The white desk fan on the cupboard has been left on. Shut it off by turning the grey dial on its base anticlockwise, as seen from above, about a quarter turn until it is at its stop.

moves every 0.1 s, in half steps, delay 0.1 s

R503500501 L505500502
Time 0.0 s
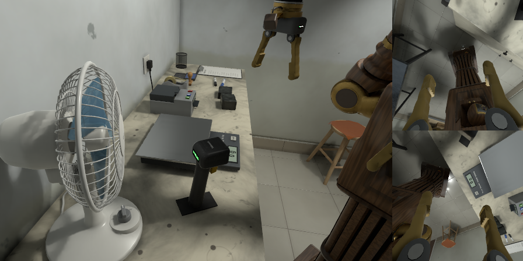C531 R551543401501600500440500580100e629485391 L581556311500600500440500580100e659489318

hold
R503498503
hold
hold
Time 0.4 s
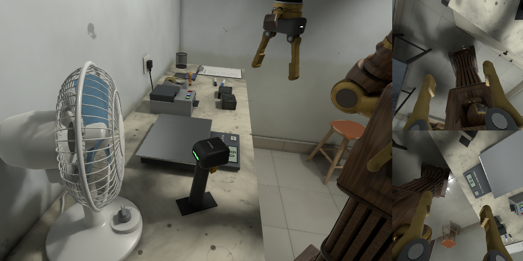C531 R551543401501600501440500580100e629485391 L581556311500600500440500580100e659489318

hold
hold
hold
hold
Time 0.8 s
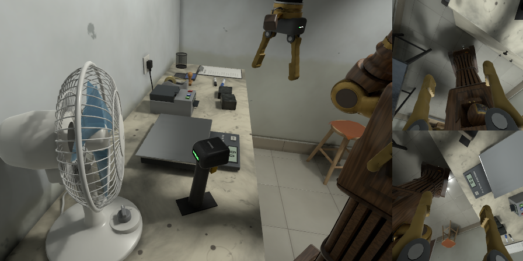C531 R551543401501600501440500580100e629485391 L581556311500600500440500580100e659489318

hold
hold
hold
hold
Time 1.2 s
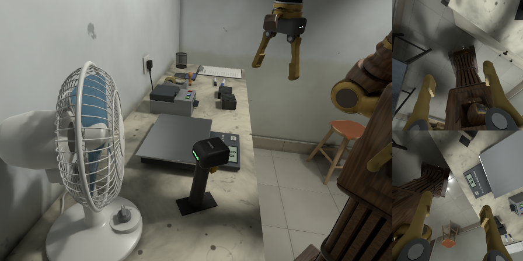C531 R551543401501600501440500580100e629485391 L581556311500600500440500580100e659489318

hold
hold
hold
hold
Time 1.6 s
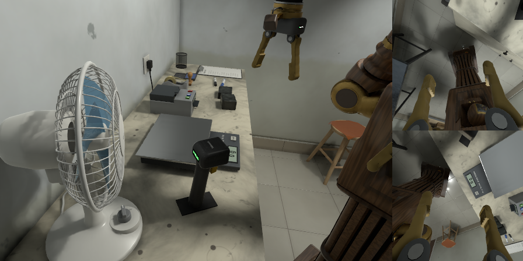C531 R551543401501600501440500580100e629485391 L581556311500600500440500580100e659489318

hold
hold
hold
hold
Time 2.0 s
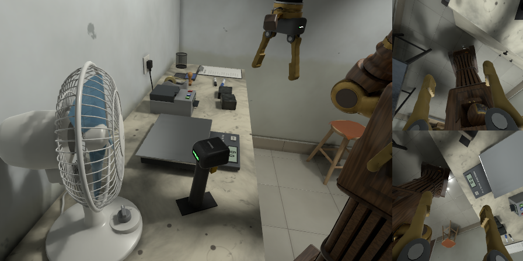C531 R551543401501600501440500580100e629485391 L581556311500600500440500580100e659489318

hold
R491492484500506500492e460502493
R479486465500512500484e449502493
R457484438500518500500e429510479
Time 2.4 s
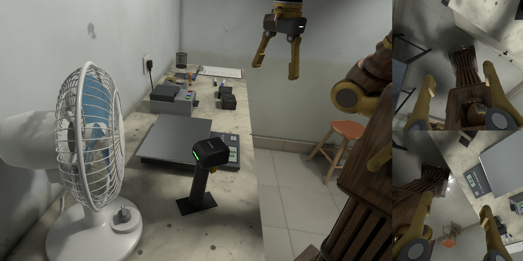C531 R550542399501600500442500582087e628484392 L581556311500600500440500580100e659489318

R440490417498524501489
R426502403499528503500
R415516399498530505492
R410530401497530508500e386542460
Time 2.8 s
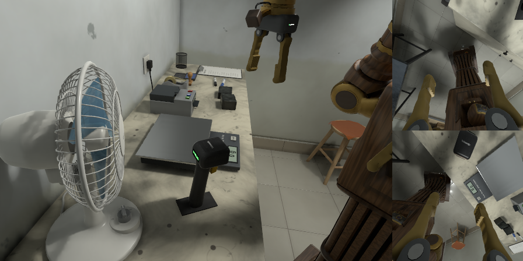C531 R538542383500600500456500590068e617487386 L581556311500600500440500580100e659489318

R407540404494530511492e384546465
R405550411493528514500e387548473
R403558416494528517500e389554472
R404566423493526520500e396564467
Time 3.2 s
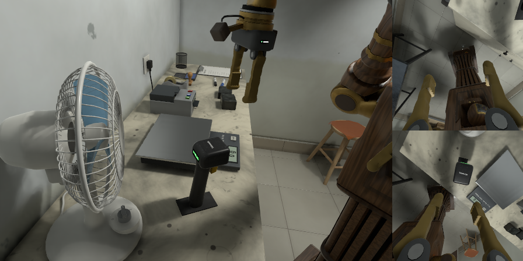C531 R521549368494600498471500596060e604493382 L581556311500600500440500580100e659489318

R403574427495526524500
R404580435494526526500
R406584439495526530500
R406590445494524533500
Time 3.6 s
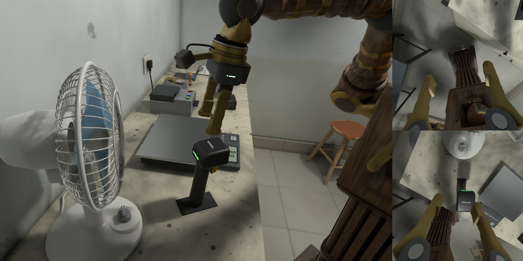C531 R505562355480598498487499599060e593502376 L581556311500600500440500580100e659489318

R409594451495524536500
R410598459497524540500e434598456
R412602465500526541500
R417606471500524543500e440616458
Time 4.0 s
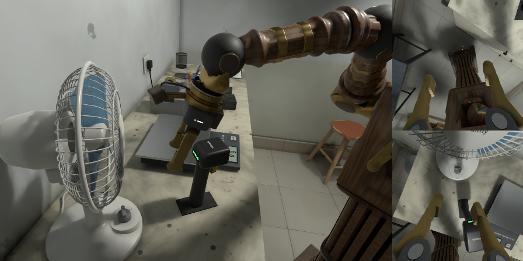C531 R487581347458591502503500600060e586514368 L581556311500600500440500580100e659489318

R421606481503524544500e442626459
R431602489502522542500e449628465
R442590496503520540500e453628470
R459572500504514531500e459616480
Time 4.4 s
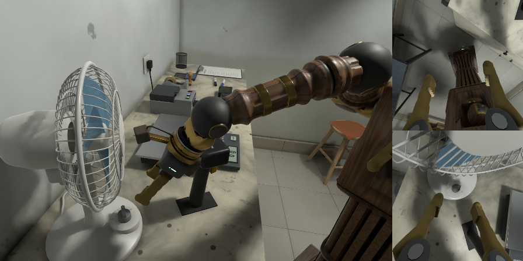C531 R474598344439579510517500599060e581529362 L581556311500600500440500580100e659489318

R473552502504510524500e463596489
R486530503
R498512505
hold
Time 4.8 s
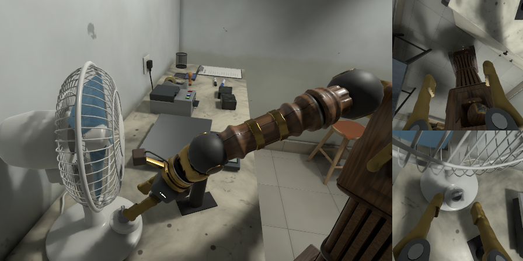C531 R471603344434574513520500598060e580537359 L581556311500600500440500580100e659489318

hold
hold
hold
R506496504
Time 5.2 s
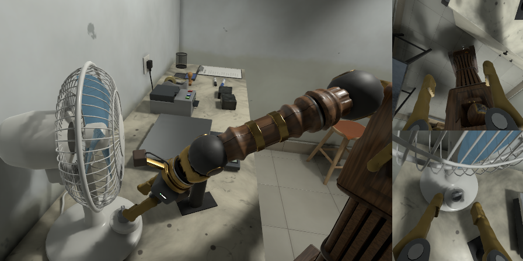C531 R471603344433573513520500598060e580537359 L581556311500600500440500580100e659489318

R507496506
hold
hold
hold
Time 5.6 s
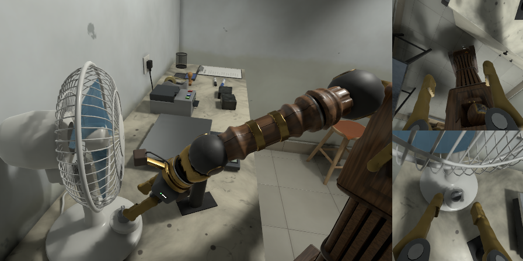C531 R471603344433573513520500598060e580537359 L581556311500600500440500580100e659489318

hold
hold
hold
hold
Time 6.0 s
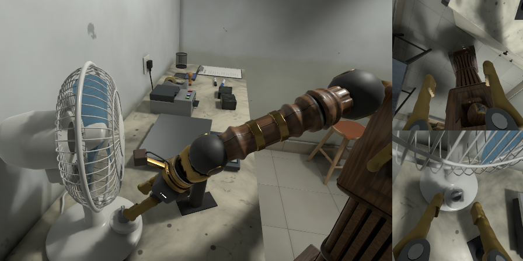C531 R471603344433573513520500598060e580537359 L581556311500600500440500580100e659489318

hold
hold
hold
hold
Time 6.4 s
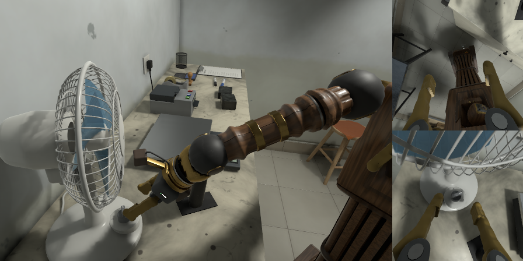C531 R471603344433573513520500598060e580537359 L581556311500600500440500580100e659489318

hold
hold
hold
hold
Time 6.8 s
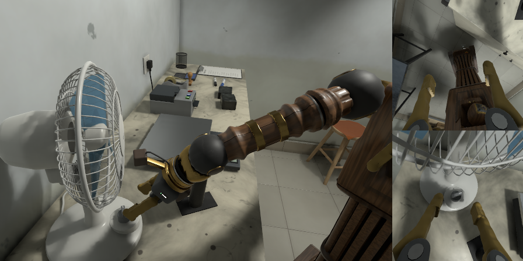C531 R471603344433573513520500598060e580537359 L581556311500600500440500580100e659489318

hold
hold
hold
hold
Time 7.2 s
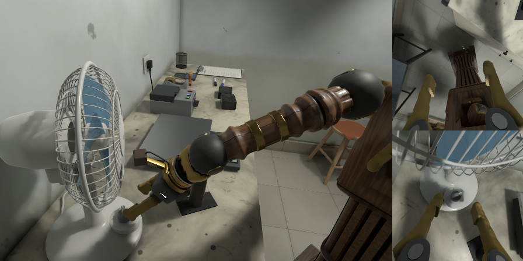C531 R471603344433573513520500598060e580537359 L581556311500600500440500580100e659489318

hold
hold
hold
hold
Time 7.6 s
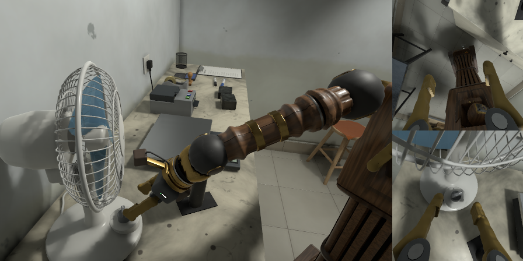C531 R471603344433573513520500598060e580537359 L581556311500600500440500580100e659489318

hold
hold
hold
hold
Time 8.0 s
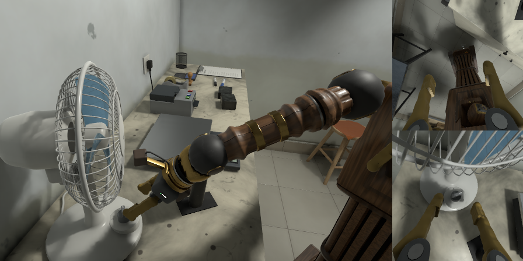C531 R471603344433573513520500598060e580537359 L581556311500600500440500580100e659489318

hold
hold
hold
hold
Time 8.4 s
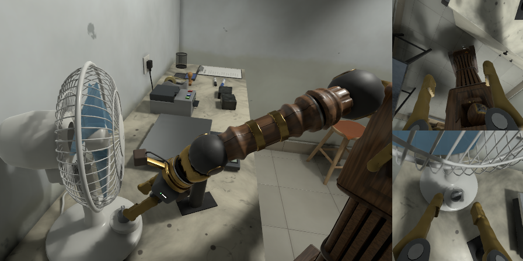C531 R471603344433573513520500598060e580537359 L581556311500600500440500580100e659489318

hold
hold
hold
hold
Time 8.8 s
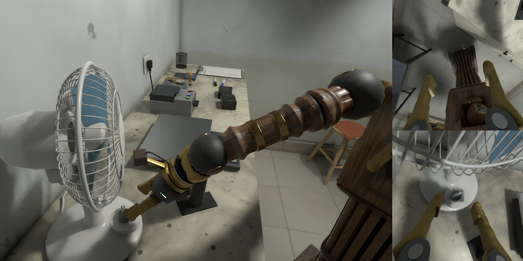C531 R471603344433573513520500598060e580537359 L581556311500600500440500580100e659489318

hold
hold
hold
hold
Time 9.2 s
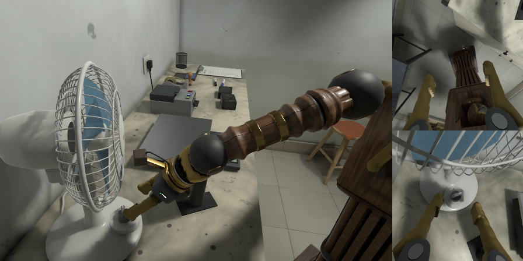C531 R471603344433573513520500598060e580537359 L581556311500600500440500580100e659489318

hold
hold
hold
hold
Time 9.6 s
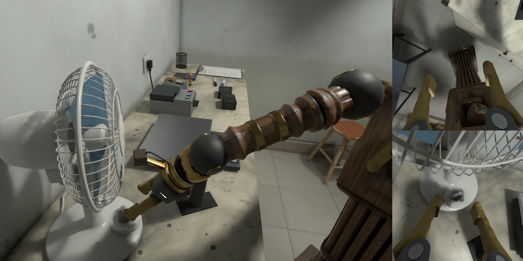C531 R471603344433573513520500598060e580537359 L581556311500600500440500580100e659489318

hold
hold
hold
hold
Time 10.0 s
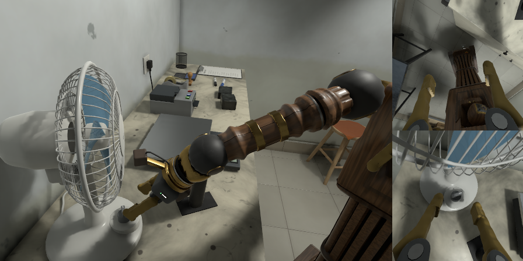C531 R471603344433573513520500598060e580537359 L581556311500600500440500580100e659489318

hold
hold
hold
hold
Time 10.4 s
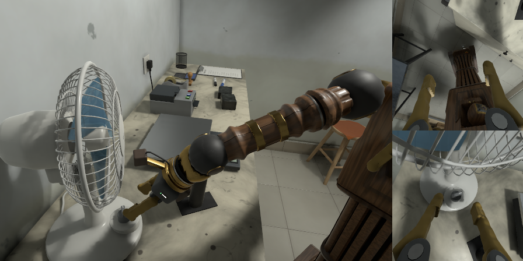C531 R471603344433573513520500598060e580537359 L581556311500600500440500580100e659489318

hold
hold
hold
hold
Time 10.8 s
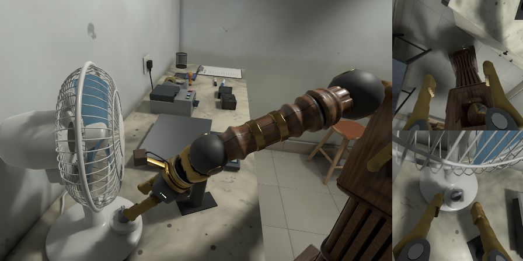C531 R471603344433573513520500598060e580537359 L581556311500600500440500580100e659489318

hold
hold
hold
hold
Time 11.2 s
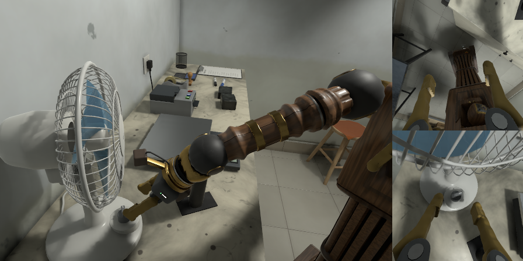C531 R471603344433573513520500598060e580537359 L581556311500600500440500580100e659489318

hold
hold
hold
hold
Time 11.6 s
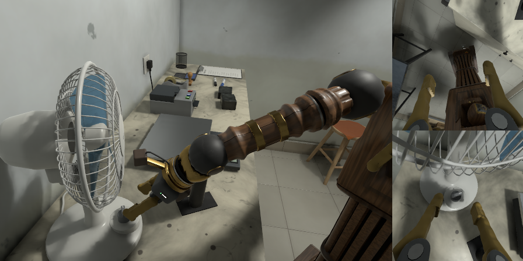C531 R471603344433573513520500598060e580537359 L581556311500600500440500580100e659489318

hold
hold
hold
hold
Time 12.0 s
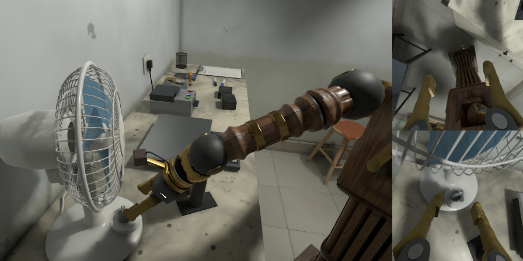C531 R471603344433573513520500598060e580537359 L581556311500600500440500580100e659489318

hold
hold
hold
hold
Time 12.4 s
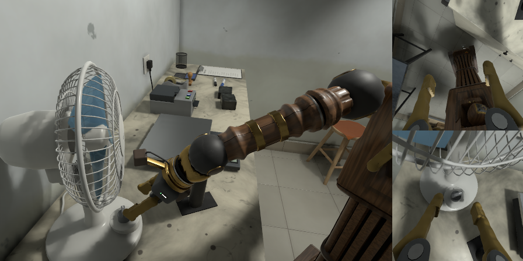C531 R471603344433573513520500598060e580537359 L581556311500600500440500580100e659489318

hold
hold
hold
hold
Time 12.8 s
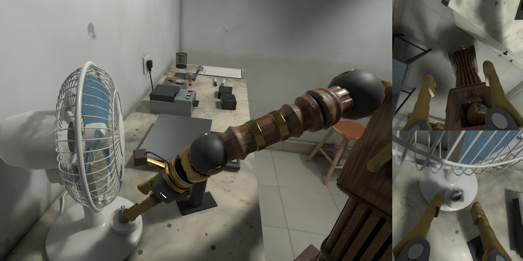C531 R471603344433573513520500598060e580537359 L581556311500600500440500580100e659489318

hold
hold
hold
hold
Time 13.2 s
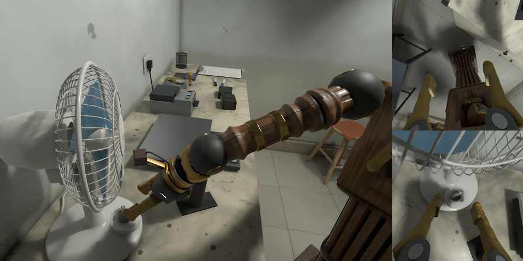C531 R471603344433573513520500598060e580537359 L581556311500600500440500580100e659489318

hold
hold
hold
hold
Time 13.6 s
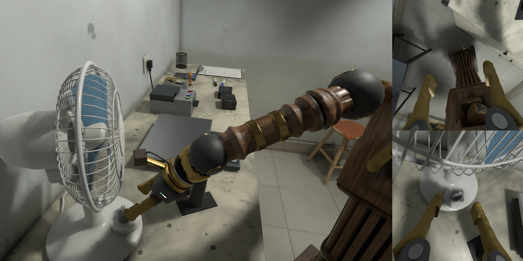C531 R471603344433573513520500598060e580537359 L581556311500600500440500580100e659489318

hold
hold
hold
hold
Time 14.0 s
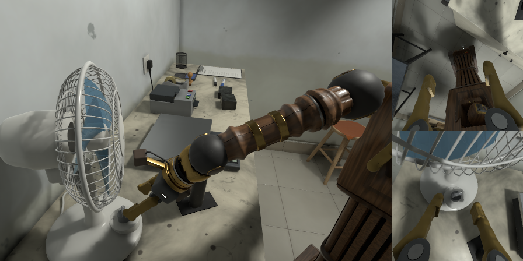C531 R471603344433573513520500598060e580537359 L581556311500600500440500580100e659489318

hold
hold
hold
hold
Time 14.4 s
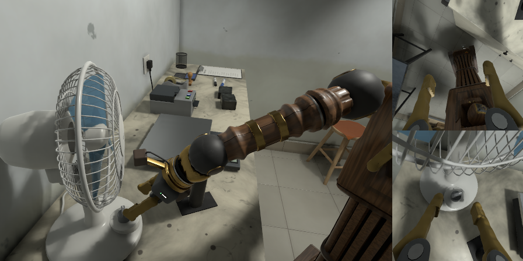C531 R471603344433573513520500598060e580537359 L581556311500600500440500580100e659489318

hold
hold
hold
hold
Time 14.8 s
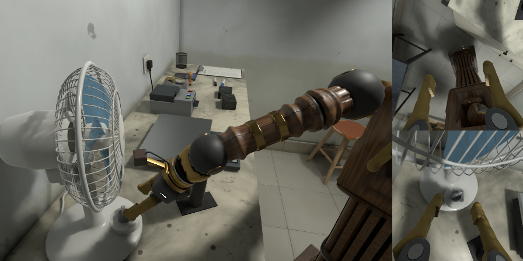C531 R471603344433573513520500598060e580537359 L581556311500600500440500580100e659489318

hold
hold
hold
hold
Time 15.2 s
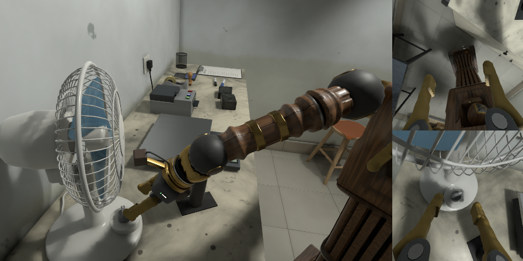C531 R471603344433573513520500598060e580537359 L581556311500600500440500580100e659489318

hold
hold
hold
hold
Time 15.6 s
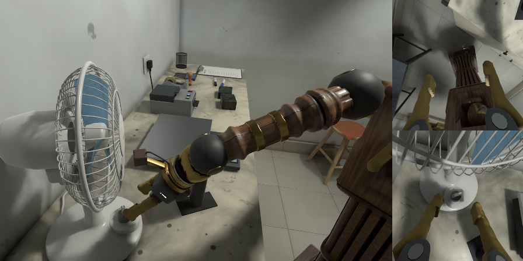C531 R471603344433573513520500598060e580537359 L581556311500600500440500580100e659489318

hold
hold
hold
hold
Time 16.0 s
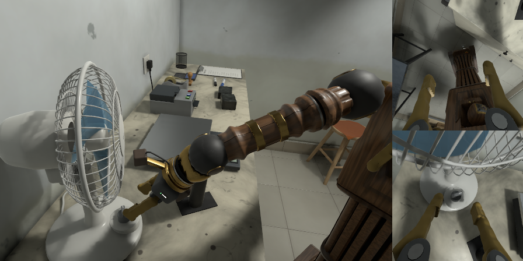C531 R471603344433573513520500598060e580537359 L581556311500600500440500580100e659489318

hold
hold
hold
hold
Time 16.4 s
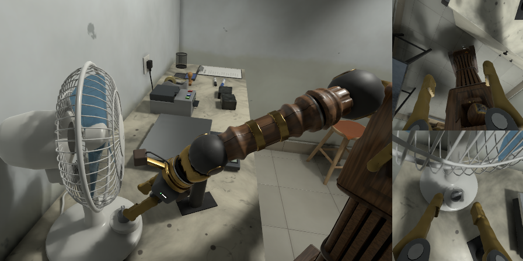C531 R471603344433573513520500598060e580537359 L581556311500600500440500580100e659489318

hold
hold
hold
hold
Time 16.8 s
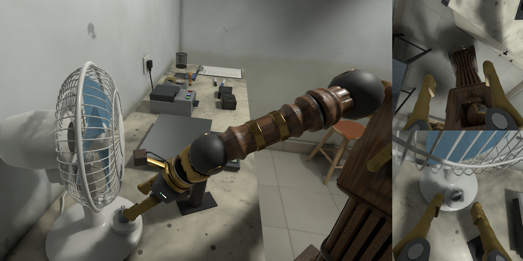C531 R471603344433573513520500598060e580537359 L581556311500600500440500580100e659489318

hold
hold
hold
hold
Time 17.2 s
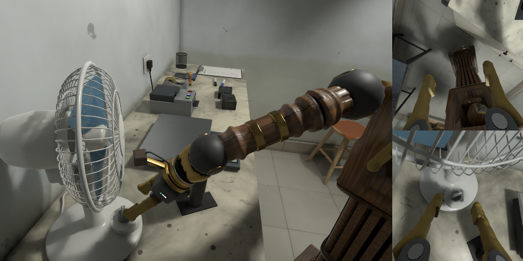C531 R471603344433573513520500598060e580537359 L581556311500600500440500580100e659489318

hold
hold
hold
hold
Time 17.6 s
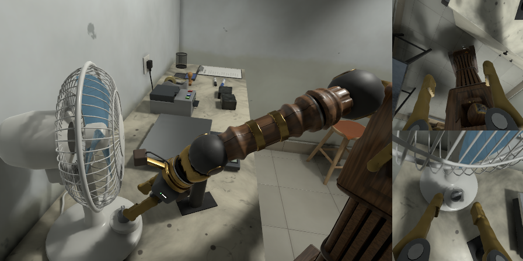C531 R471603344433573513520500598060e580537359 L581556311500600500440500580100e659489318

hold
hold
hold
hold
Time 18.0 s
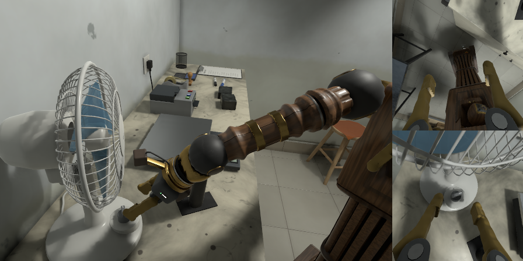C531 R471603344433573513520500598060e580537359 L581556311500600500440500580100e659489318

hold
hold
hold
hold
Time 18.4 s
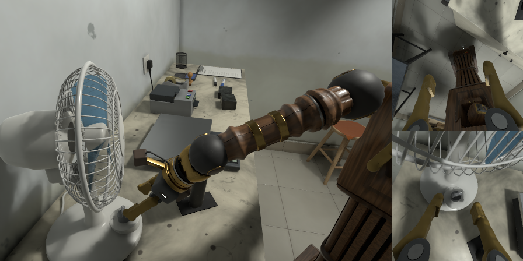C531 R471603344433573513520500598060e580537359 L581556311500600500440500580100e659489318

hold
R495510504501504502500
R485522506500510504500
R471538510501514508500
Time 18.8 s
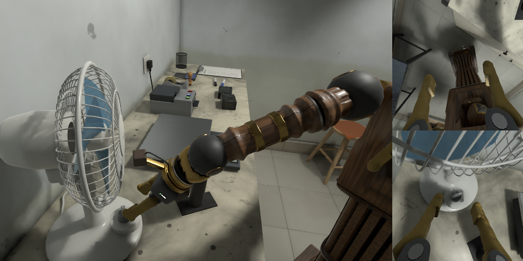C531 R469606344433572516523500597060e579540359 L581556311500600500440500580100e659489318

R467544514501516508488
R470544517503514507500
R478538520502510504500
R489526520
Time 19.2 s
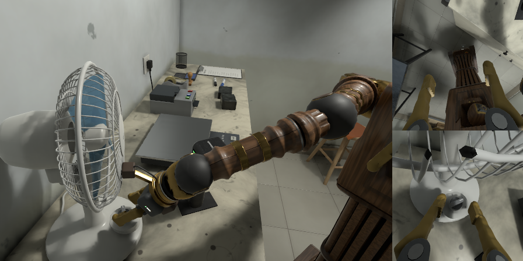C531 R463612346432570522530499595048e572552362 L580556311500600500440500580100e659489318

R496514517
hold
hold
hold
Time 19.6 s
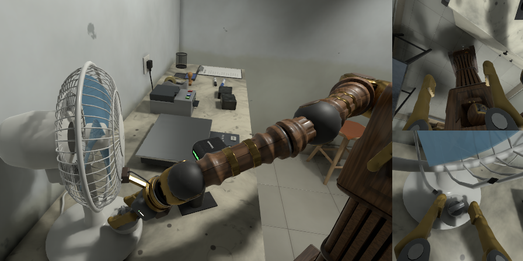C531 R461615346432570522531499595048e570555364 L581556311500600500440500580100e659489318

R513498512500500500460
R514498514500500500460
R514500514500502500460
R512498514500502500462
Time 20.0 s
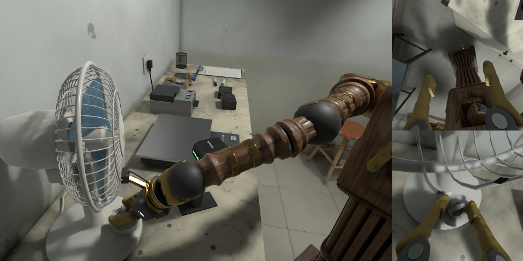C531 R461615346432570522530500595029e570555364 L580556311500600500440500580100e659489318

R512498514
hold
hold
hold
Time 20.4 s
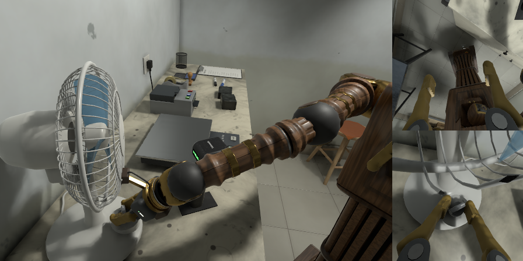C531 R461615346432570522531500595029e570556364 L581556311500600500440500580100e659489318

hold
R511498511499490498500
R507496508498480496500
R507496506498468494500
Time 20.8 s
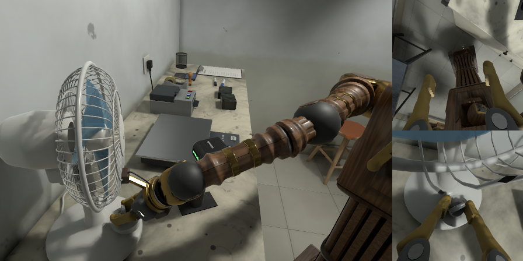C531 R461615346431570519526499597029e570554364 L581556311500600500440500580100e659489318

R507496506498462494500
R504496505498458494500
R504496505497456493500
R504498505499456492500
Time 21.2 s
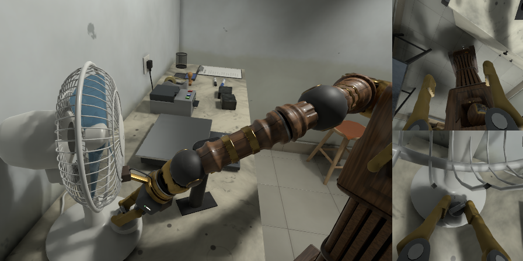C531 R461615345431573502503499600029e569544366 L581556311500600500440500580100e659489318

R504498505499454492500
R504498505500454494500
R506498504498454496500
R507498506499454498500
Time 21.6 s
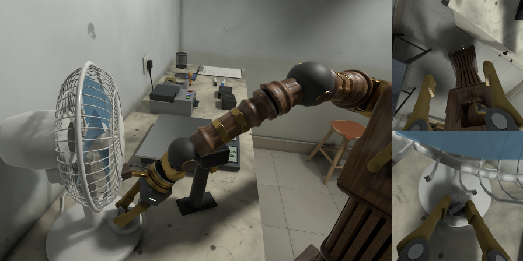C531 R461615344436575483473499596029e563536377 L581556311500600500440500580100e659489318

R506498504497454499500
R506498504498454501500
R507498506496454502500
R509498505495454504500
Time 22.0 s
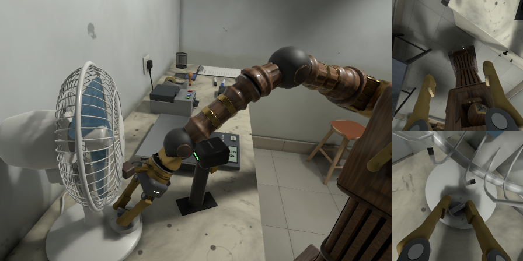C531 R461615344443575466448499585029e556533392 L581556311500600500440500580100e659489318

R509498505494456507500
R509498505491456510500
R509498505487458512500
R509498505484458513500
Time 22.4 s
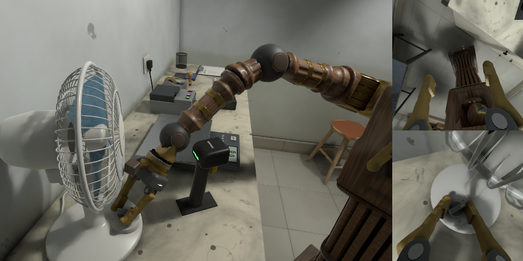C531 R462615343449570450430499571029e549537408 L581556311500600500440500580100e659489318

R509496505482460514500
R509496505483460511500
R509496507485460511500
R509496507488464507500
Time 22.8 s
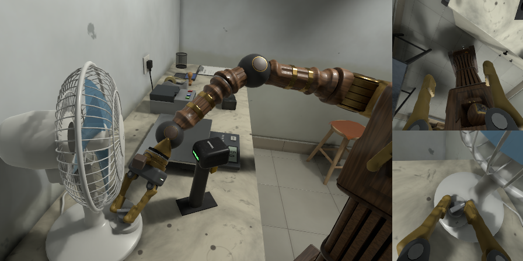C531 R462614343458561433415500552029e546549422 L580556311500600500440500580100e659489318

R507496508492472506500
R507498508494484502500
hold
hold
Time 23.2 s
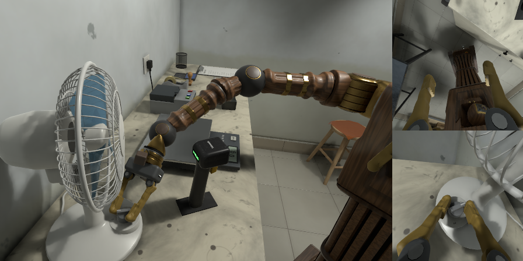C531 R463614343466557425409500542029e545555424 L581556311500600500440500580100e659489318

hold
hold
hold
hold
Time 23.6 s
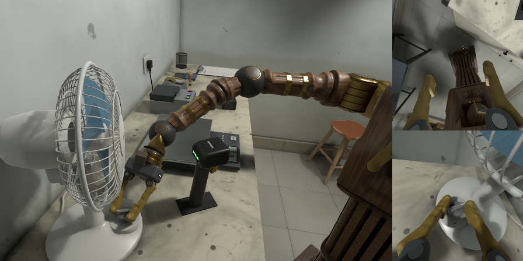C531 R463614343466557425409500542029e545555424 L581556311500600500440500580100e659489318

hold
hold
hold
hold
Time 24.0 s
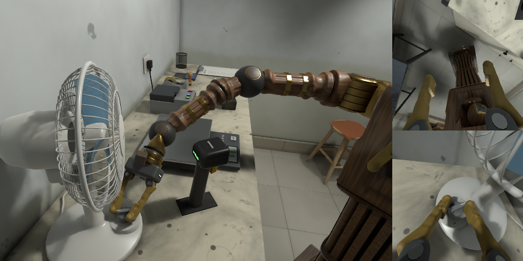C531 R463614343466557425409500542029e545555424 L581556311500600500440500580100e659489318

hold
hold
R506498508503498501531
hold
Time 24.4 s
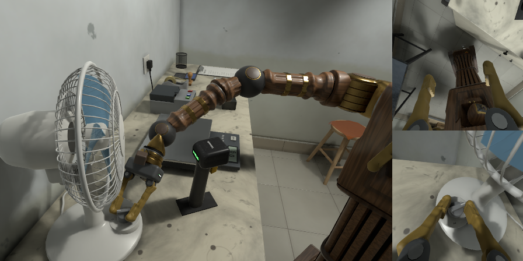C531 R463614343466557425409500542029e545555424 L581556311500600500440500580100e659489318

hold
hold
hold
hold
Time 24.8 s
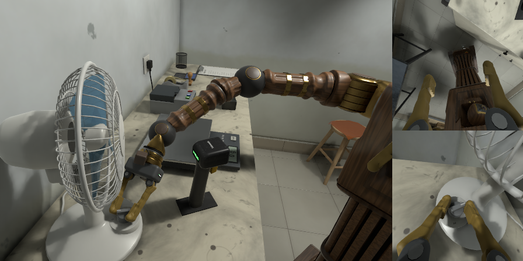C531 R462614344466557425409500542041e545555424 L581556311500600500440500580100e659489318

hold
hold
R511496506
R514490514
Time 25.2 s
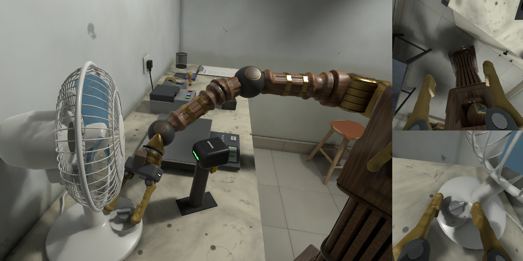C531 R463614344466557425409500541060e545555423 L581556311500600500440500580100e659489318

R518482527502500499500
R525468546506500498500
R532460563507500497500
R538450577509500496500
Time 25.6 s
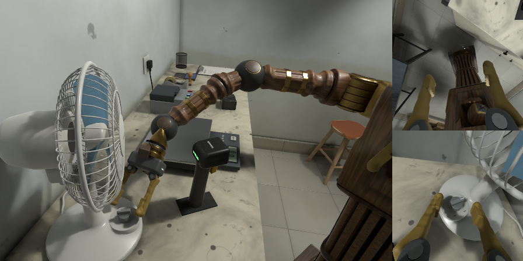C531 R465611349467559427409500541060e546550431 L580556311500600500440500580100e659489318

R542446587511500495500
R543442590511500495500
R543444588511500495500e521448535
R538452577509500496500e518458523
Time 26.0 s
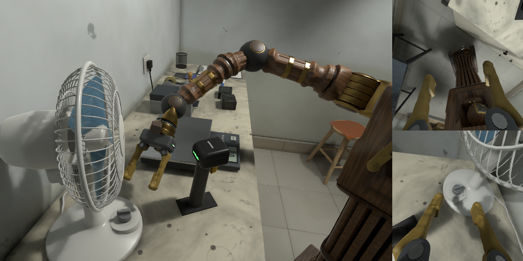C531 R472602363468564430409499541060e551538444 L581556311500600500440500580100e659489318

R530462563509500496500
R520476539
hold
hold
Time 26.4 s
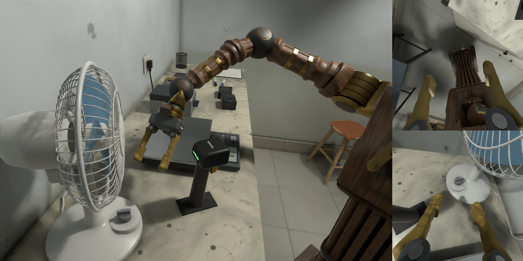C531 R475597371469567432409499541060e555532449 L581556311500600500440500580100e659489318

hold
R504496505500500500500
hold
hold
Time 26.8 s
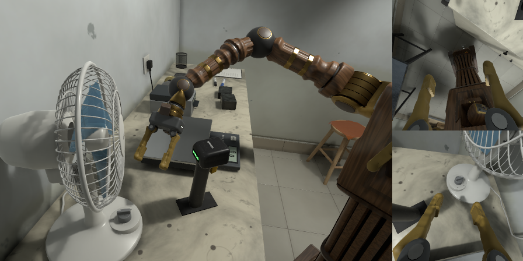C531 R475597371469567432409500541060e555532449 L581556311500600500440500580100e659489318

hold
hold
hold
hold
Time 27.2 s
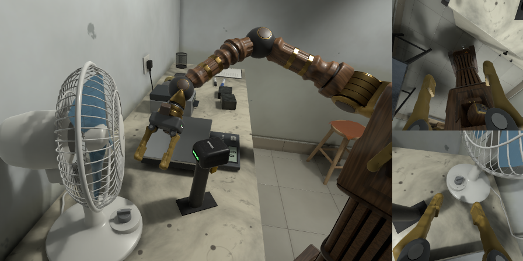C531 R475597371469567432409500541060e555532449 L581556311500600500440500580100e659489318

hold
hold
hold
hold
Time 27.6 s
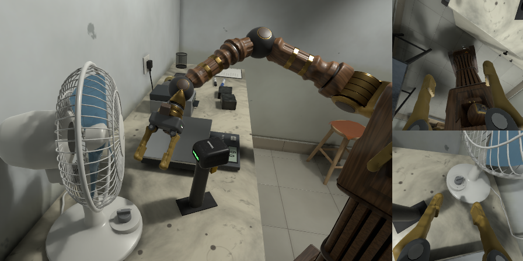C531 R475597371469567432409500541060e555532449 L581556311500600500440500580100e659489318

hold
hold
hold
hold
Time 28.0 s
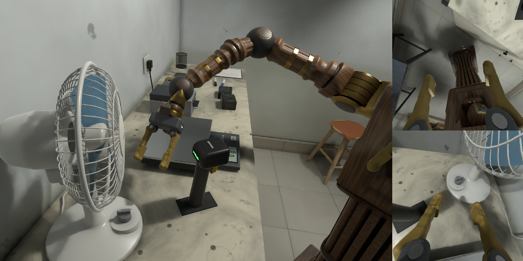C531 R475597371469567432409500541060e555532449 L581556311500600500440500580100e659489318

hold
hold
hold
hold
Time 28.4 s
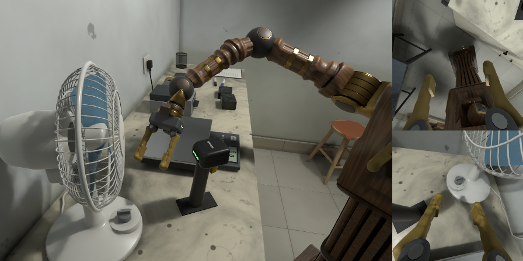C531 R475597371469567432409500541060e555532449 L581556311500600500440500580100e659489318

hold
hold
hold
hold
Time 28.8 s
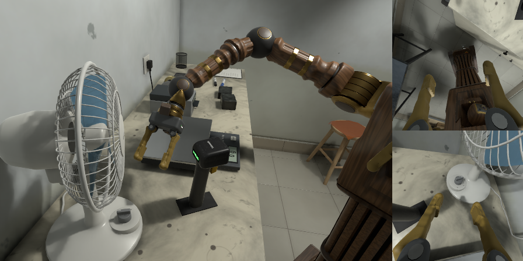C531 R475597371469567432409500541060e555532449 L581556311500600500440500580100e659489318

done
